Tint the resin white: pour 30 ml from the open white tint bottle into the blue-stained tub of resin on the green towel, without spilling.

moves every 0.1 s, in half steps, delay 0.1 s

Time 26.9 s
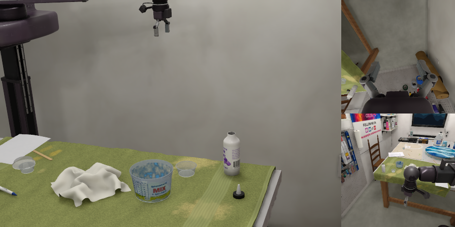C521 R487609765500600500552500585070e461561767

hold
R503500490498494498500
R508500473494486494500
R513498453487478491500
R517498435481470489500
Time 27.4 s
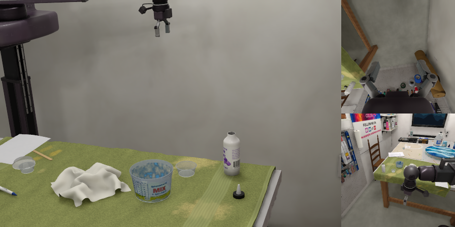C521 R488609761503600497546502589070e461561765

R522494418477460488500
R525492406473454488500
R527490398471452490500
R528488396469450492500
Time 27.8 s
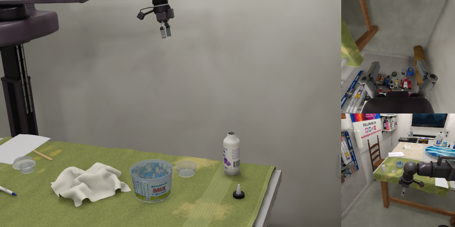C521 R493608740516597480514518597070e460561754

R530486393468448496500
R530484393468450498500
R530482393468452500500
R528482394468452504500
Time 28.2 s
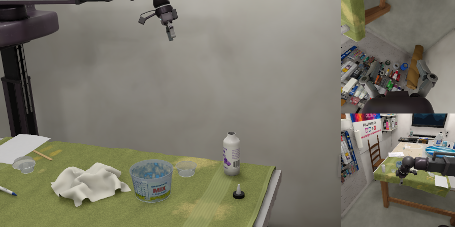C521 R499605717528590467479540589070e461561740

R528482394468454506500
R530482393469454508500
R528484394469454510500
R528484394469456512500
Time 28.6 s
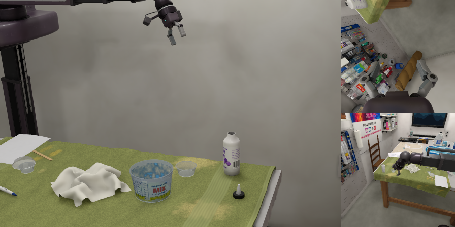C521 R505601694535583458448555565070e464560724

R528484396469458514500
R528486396469458516500
R528488394469458518500
R528488394469458518500
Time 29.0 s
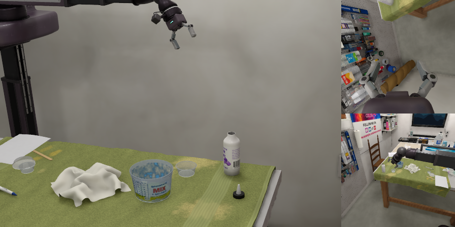C521 R511598671540578451425558532070e469560706

R528490396471458520500
R528490396472460522500
R528492394472460522500
R528492396472462524500
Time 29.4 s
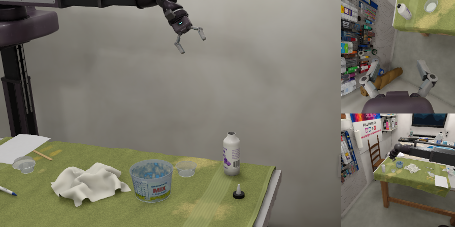C521 R517597648543574448412548496070e474560687

R528494396472462524500
R526496396474462526500
R526496396474460526500
R528496396474460526500
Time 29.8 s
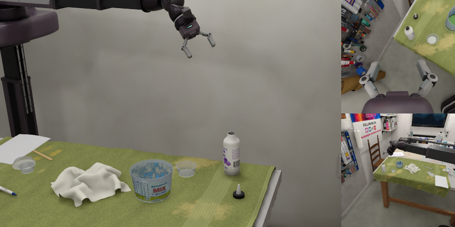C521 R523596625544572446411526462070e480560666

R525498404478466526500
R522500418480470524500
R517498435483476517500
R513498453489482513500
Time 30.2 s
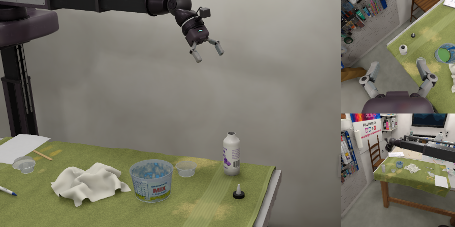C521 R527595607544572446420505441070e486560649

R508498471493490509500
hold
hold
hold
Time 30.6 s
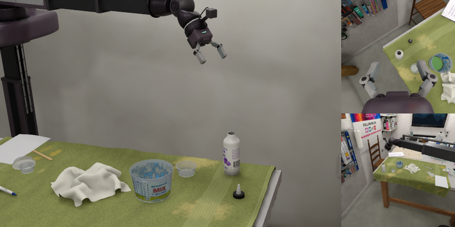C521 R528595603544571445422500437070e487560646

hold
R500502500
R500506500
R500514500e498514498
R500524500e498524498
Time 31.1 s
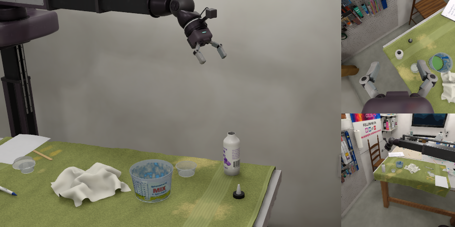C521 R528596604544571445422500437070e487562646

R500532500500498500500e498532498
R500540500e498538498
R500548500e502542498
R500556500e504546496
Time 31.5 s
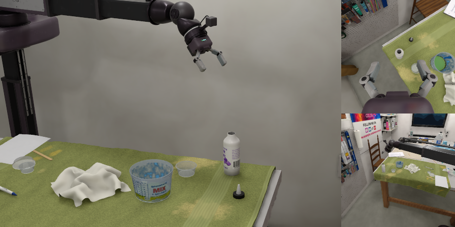C521 R528604604544572446423500437070e487570646

R500554500e502544496
R500554498e502544498
R500554500e502544498
R500552500e500544500
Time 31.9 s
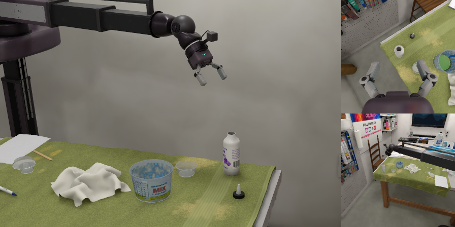C521 R528614603543573447423500437070e487580645

R500552500e500544500
R498550500e500544500
R498552500e500544500
R500552500e500544500
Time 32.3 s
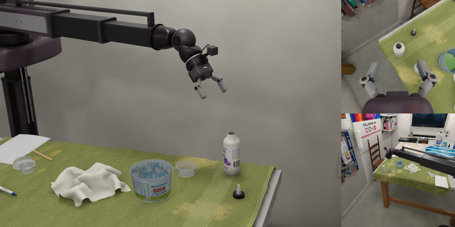C521 R528624604544573447423500437070e487590645

R502554500e502544498
R500554500e502544498
R500552500e500544500
R500552500e500544500
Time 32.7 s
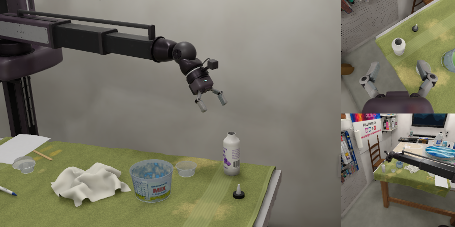C521 R528634603543573447423500437070e487600645

R500552500e500544500
R500550500e500544500
R500554500e500544500
R500552500e500544500
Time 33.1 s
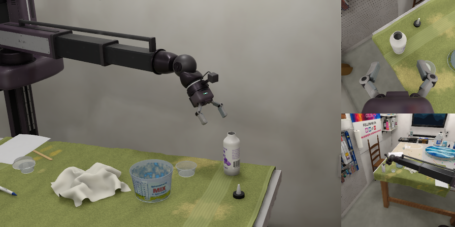C521 R528644603544573447423500437070e487610645

R500552500e500544500
R500552500e500544500
R500550500e500544500
R500544500e498544502
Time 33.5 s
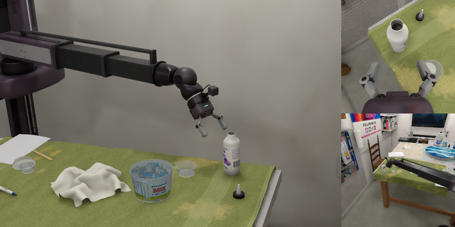C521 R528654603543573447423500437070e487620645

R500534500e496540504
R500524500e498526502
R500510500e498512500
hold
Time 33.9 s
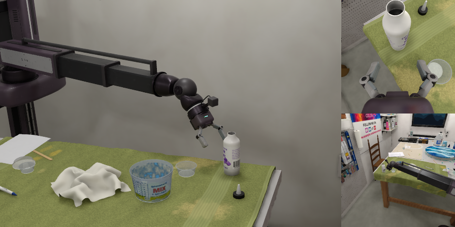C521 R528661603544571446423500437070e487626646

hold
R511500487
R522500472
R535500459
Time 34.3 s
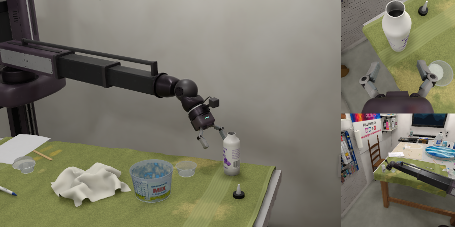C521 R531661601544572446423500437070e489626643

R541500453
R539500455
R531500462
R522498470
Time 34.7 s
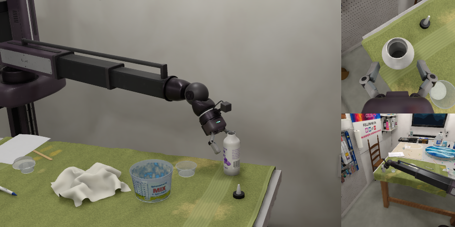C521 R538661591544572446423500437070e497626634

R516498479
R509500491
hold
hold
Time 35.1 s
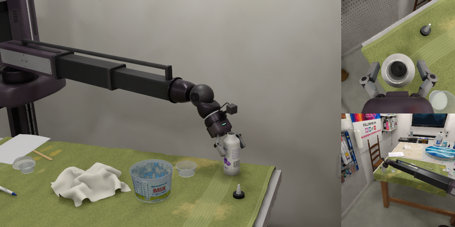C521 R541661588544572446423500437070e499626631

hold
R500500500500500498471
hold
hold
hold
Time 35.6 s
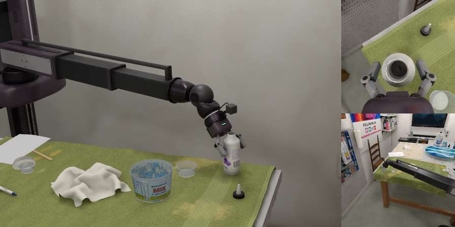C521 R541661589545571446423500437059e499626631

hold
R500500500500500500493
hold
hold
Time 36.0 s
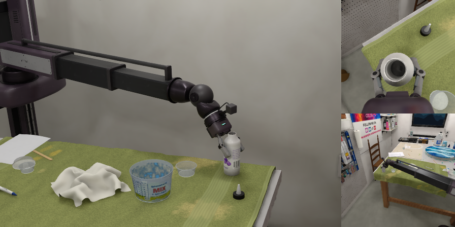C521 R541661589545571446423500437045e499626631

R500494500500500500504
R500482500e502480500
R500464500e502466500
R500454500e502456500
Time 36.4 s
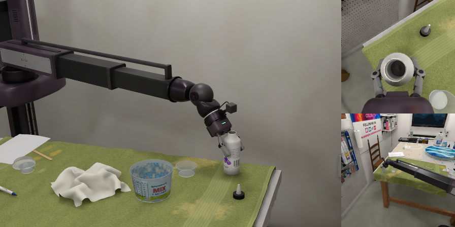C521 R541658588545571446423500437045e499622631

R500452500e502454500
R500462500e502462500
R500478500e502478500
hold
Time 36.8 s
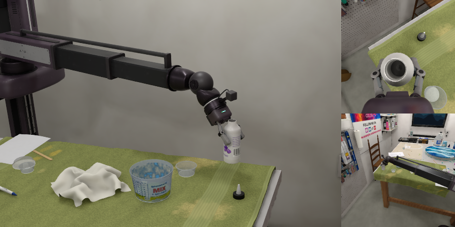C521 R541650588545571446423500437045e499615631

hold
R492502499504504498500
R482502499510506493500
R470502498515508487500
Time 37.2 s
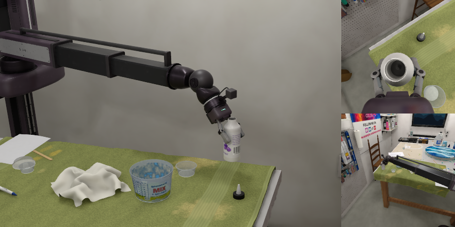C521 R540650588545571446422502437045e499615631

R464502497519510485500
R457504493523514482500
R455504493527516482500
R455504493529516482500
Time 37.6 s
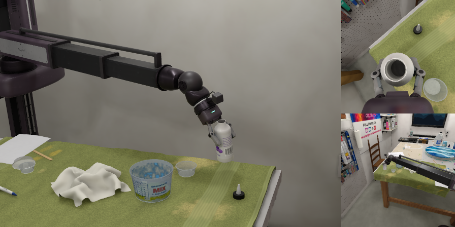C521 R532651587549573453418521447045e487615627

R457504493529516484500
R459504493529518484500
R459504491529518486500
R459504491531518488500
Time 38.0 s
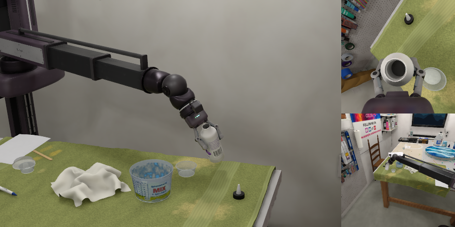C521 R522652586554576463416542464045e477615621

R463504491531516488500
R465504491531516488500
R465506491531516490500
R465506491531516492500
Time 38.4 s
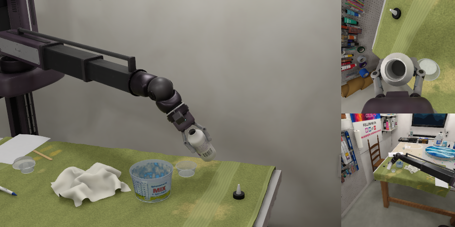C521 R515652584557578472418554484045e471614616

R467504490533516492500
R469502490534516494500
R469502488534514494500
R471500488536512495500
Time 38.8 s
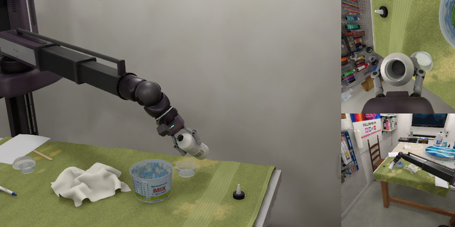C521 R507653582559580486421560511045e461615607

R473500488536512497500
R473498488536512497500
R473496490536512497500
R473494490536510499500
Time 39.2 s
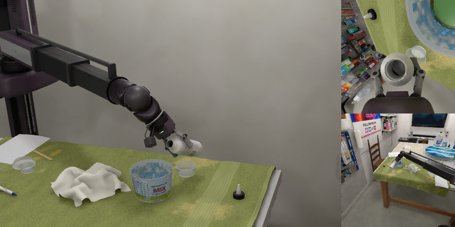C521 R501653579561579502425557534045e456615598

R475494488536508499500
R477492490534506501500
R479490489532504502500
R483490491528504500500
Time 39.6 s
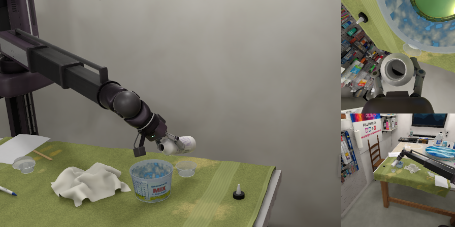C521 R496652577562576519427546551045e451615588

R485490493522502500500
R488492495518502501500
R490492495516502501500
R492494497514500501500
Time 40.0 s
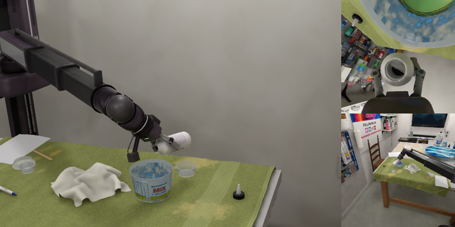C521 R493650576562573529428537559045e449615583

R494494496510500501500
R496496498508500499500
R498496498
R500498500502500500500
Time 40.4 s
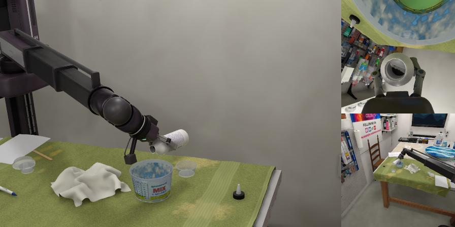C521 R492649575562570535429532562045e448615579

R500498500
hold
hold
hold
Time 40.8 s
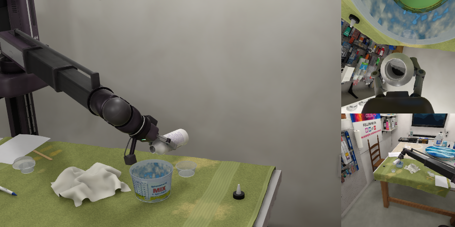C521 R492649575562570535429532562045e448615579

hold
hold
hold
hold
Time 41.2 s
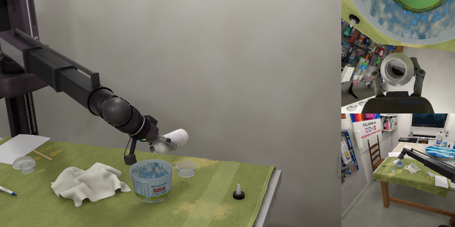C521 R492649575562570535429532562045e448615579

hold
hold
hold
hold
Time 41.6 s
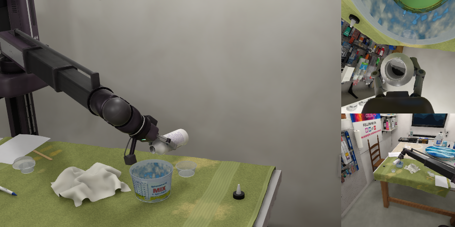C521 R492649575562570535429532562045e448615579

hold
hold
R500494500502500498500
R500490500506500496500
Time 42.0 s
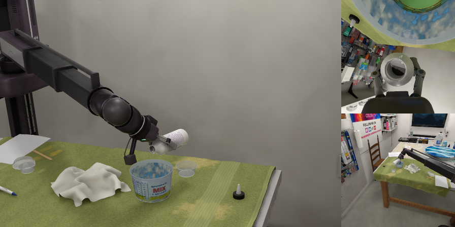C521 R492649575562570535429532562045e448615579

R500488500508500495500
R500488500510500493500
R500486500509500491500
R500484500509500491500
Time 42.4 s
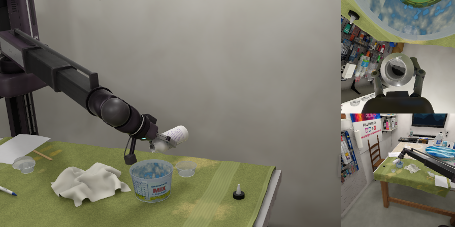C521 R492647575565565539430531564045e447615577

R500486500508500493500
R500488500506500496500
R498490502506500496500
R498492500
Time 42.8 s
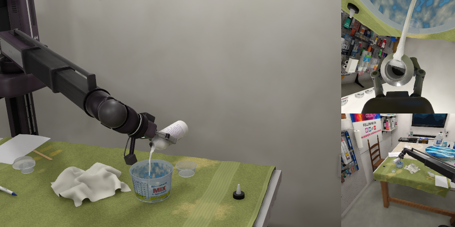C521 R492644575568560543431531566045e446615576

R500496500
hold
hold
R500498500
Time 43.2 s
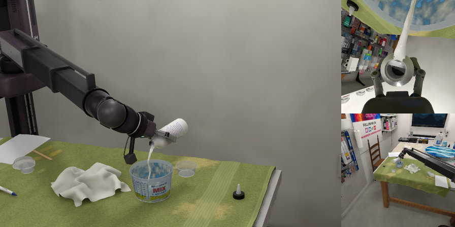C521 R492643575568559543432531566045e445615576

hold
hold
hold
hold
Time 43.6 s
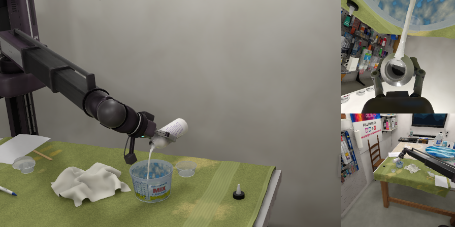C521 R492643575568559543432531566045e445615576

hold
hold
hold
hold
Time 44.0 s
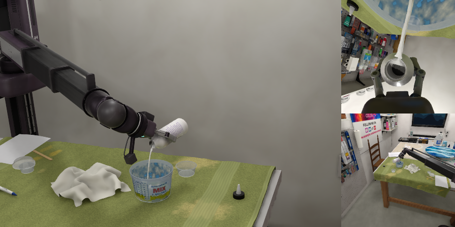C521 R492643575568559543432531566045e445615576

hold
hold
hold
hold
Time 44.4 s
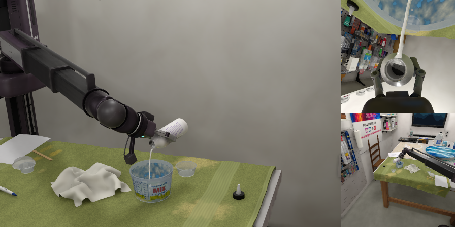C521 R492643575568559543432531566045e445615576

hold
hold
hold
hold
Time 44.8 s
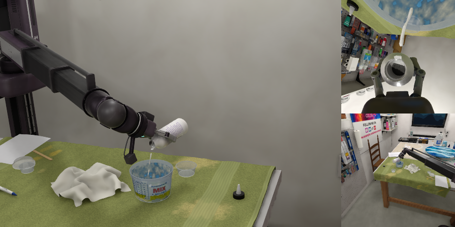C521 R492643575568559543432531566045e445615576

hold
hold
hold
hold
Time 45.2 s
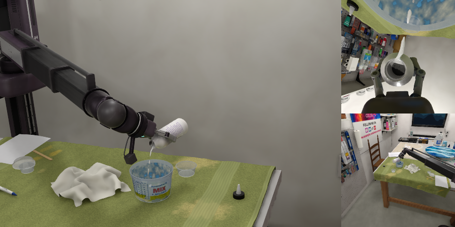C521 R492643575568559543432531566045e445615576

hold
hold
R500508500494500504500
R500518500489500509500
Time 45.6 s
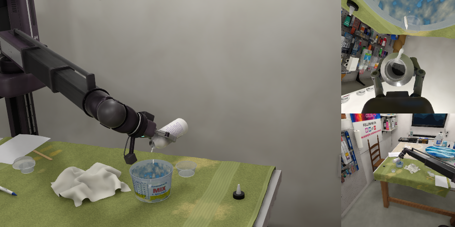C521 R492643575568559543432531566045e445615576

R500522500487500511500
R498520500489500511500
R498516498491502509500
R500510500492502505500
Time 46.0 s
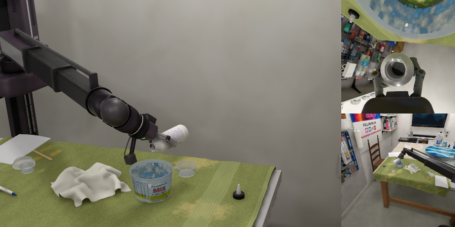C521 R492648575563568537429531564045e448615579

R500506500496500502500
R500504500498498502500
R502504502496500500500
R506504504490500499500
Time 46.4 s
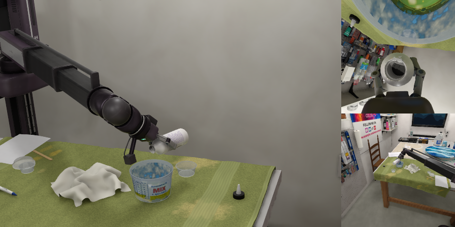C521 R492649575562571535429531562045e448615580

R510506505484498499500
R513510507478498500500
R517512509472498498500
R519510511468496498500
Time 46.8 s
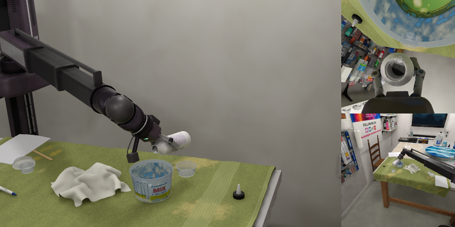C521 R494651576562574528428539558045e450615584

R523510510466494499500
R525508512464494499500
R525506512464492501500
R523504510466492500500
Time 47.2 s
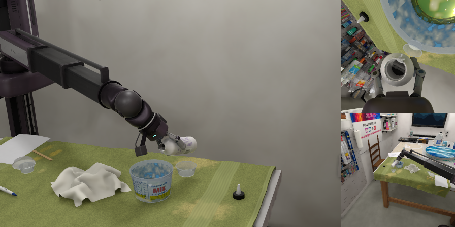C521 R499653579562578508426553541045e455615596

R525504510466490502500
R525502510466490502500
R527500510466488502500
R527498512466488504500
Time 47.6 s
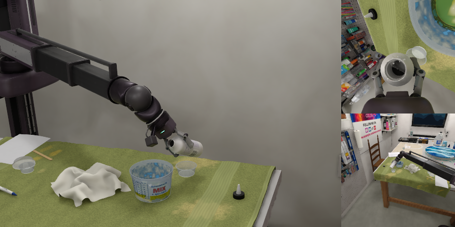C521 R505654581560580493423560521045e460615605

R529498510466488504500
R529496510468486504500
R531496510468484506500
R531496510469484508500
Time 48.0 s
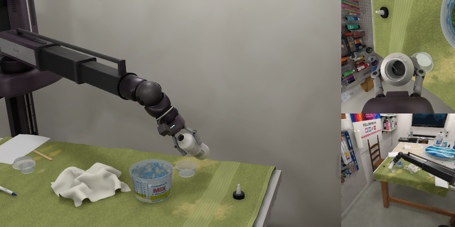C521 R511653583558579480419559498045e467615613

R533496510469486508500
R533496510471486510500
R533496510471484510500
R535494509471482512500
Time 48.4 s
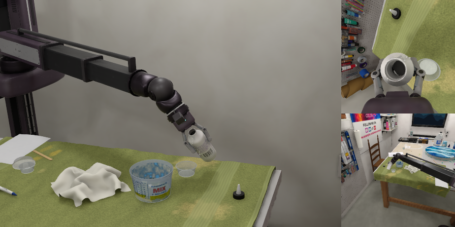C521 R518652585555577468417550476045e475615620

R537494507471484514500
R539494507471484514500
R541496509473484514500
R541496507473484516500
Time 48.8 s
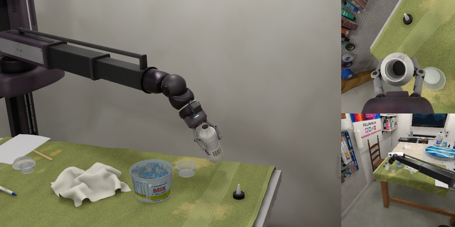C521 R525651586552575460416536458045e481615624

R543494507473484518500
R543494507473484518500
R538494505477486516500
R534496503481490515500
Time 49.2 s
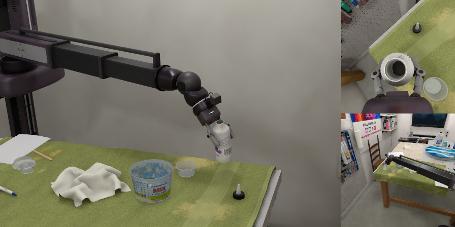C521 R535650588547572450420513442045e494615629

R526496502487492511500
R518498503491494509500
R508498501
hold
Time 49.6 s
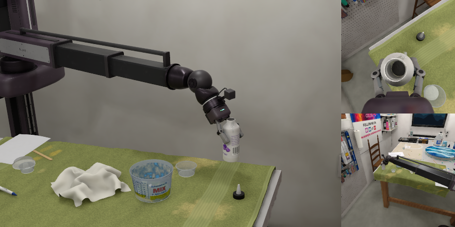C521 R540650588545571446422501437045e499615631

hold
hold
R500500500
R500510500e500512500
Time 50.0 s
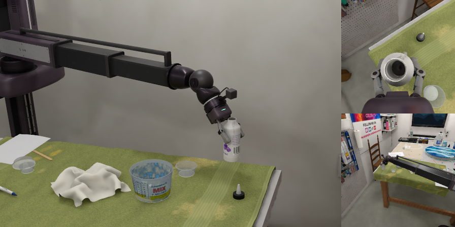C521 R541650588544571446422500437045e499615631

R500528500e500528500
R500544500e502542500
R500548500e502546500
R500542500e500544502
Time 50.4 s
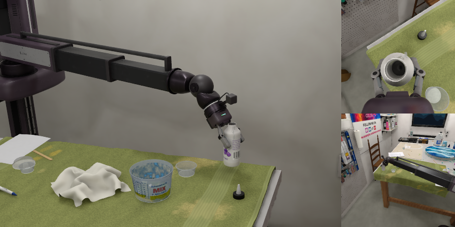C521 R541656588544572446422500437045e499622631

R500528502e500530502
hold
hold
hold
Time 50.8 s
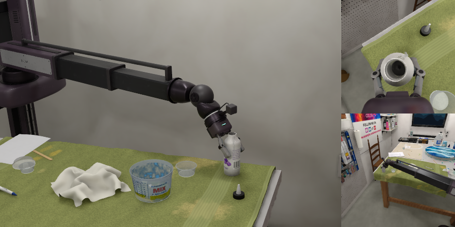C521 R541661588545571446422500437045e499626631

hold
hold
hold
hold
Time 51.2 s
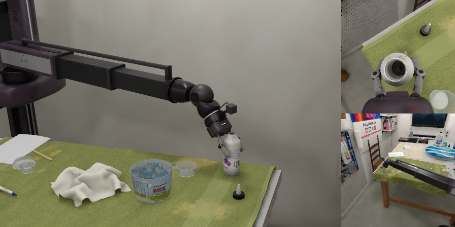C521 R541661589544571446422500437045e499626631

R500500500500500500525
hold
hold
hold
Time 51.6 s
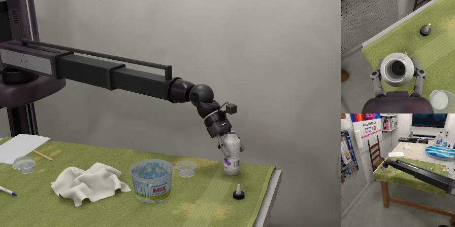C521 R541661589544571446422500437054e499626631

hold
hold
R498500502
R489500513
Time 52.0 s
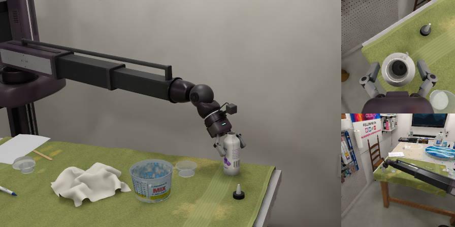C521 R541661589544571446422500437070e499626631

R478500528
R463498545
R454498556
R450500558
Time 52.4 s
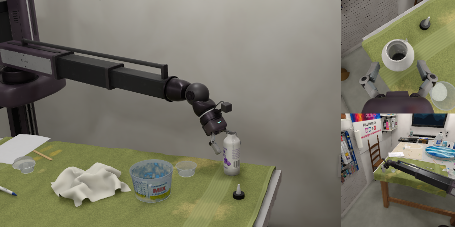C521 R535661596545571446422500437070e492626640

R452500556
R461500545
R474500532
R487500515
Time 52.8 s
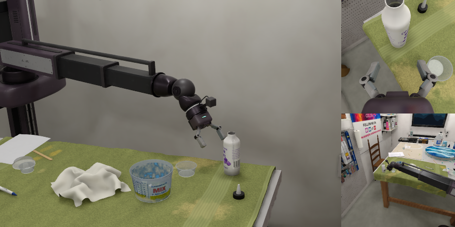C521 R526661607545571446422500437070e484626650

hold
hold
hold
hold
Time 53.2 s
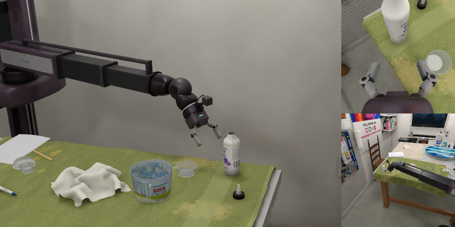C521 R525661608544571446422500437070e483626650

hold
hold
hold
hold
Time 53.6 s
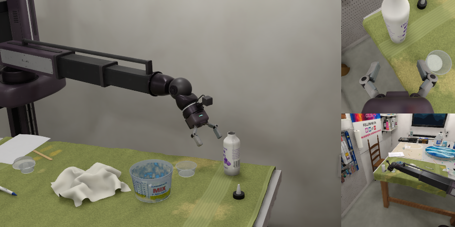C521 R525661608544571446422500437070e483626650

hold
hold
hold
hold
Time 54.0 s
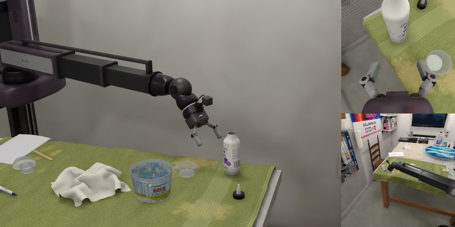C521 R525661608544571446422500437070e483626650

hold
hold
hold
hold
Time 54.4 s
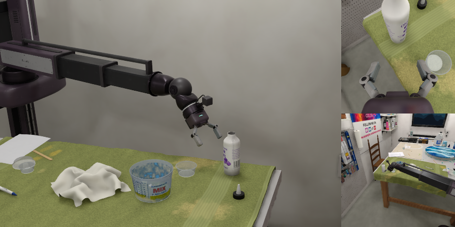C521 R525661608544571446422500437070e483626650

done
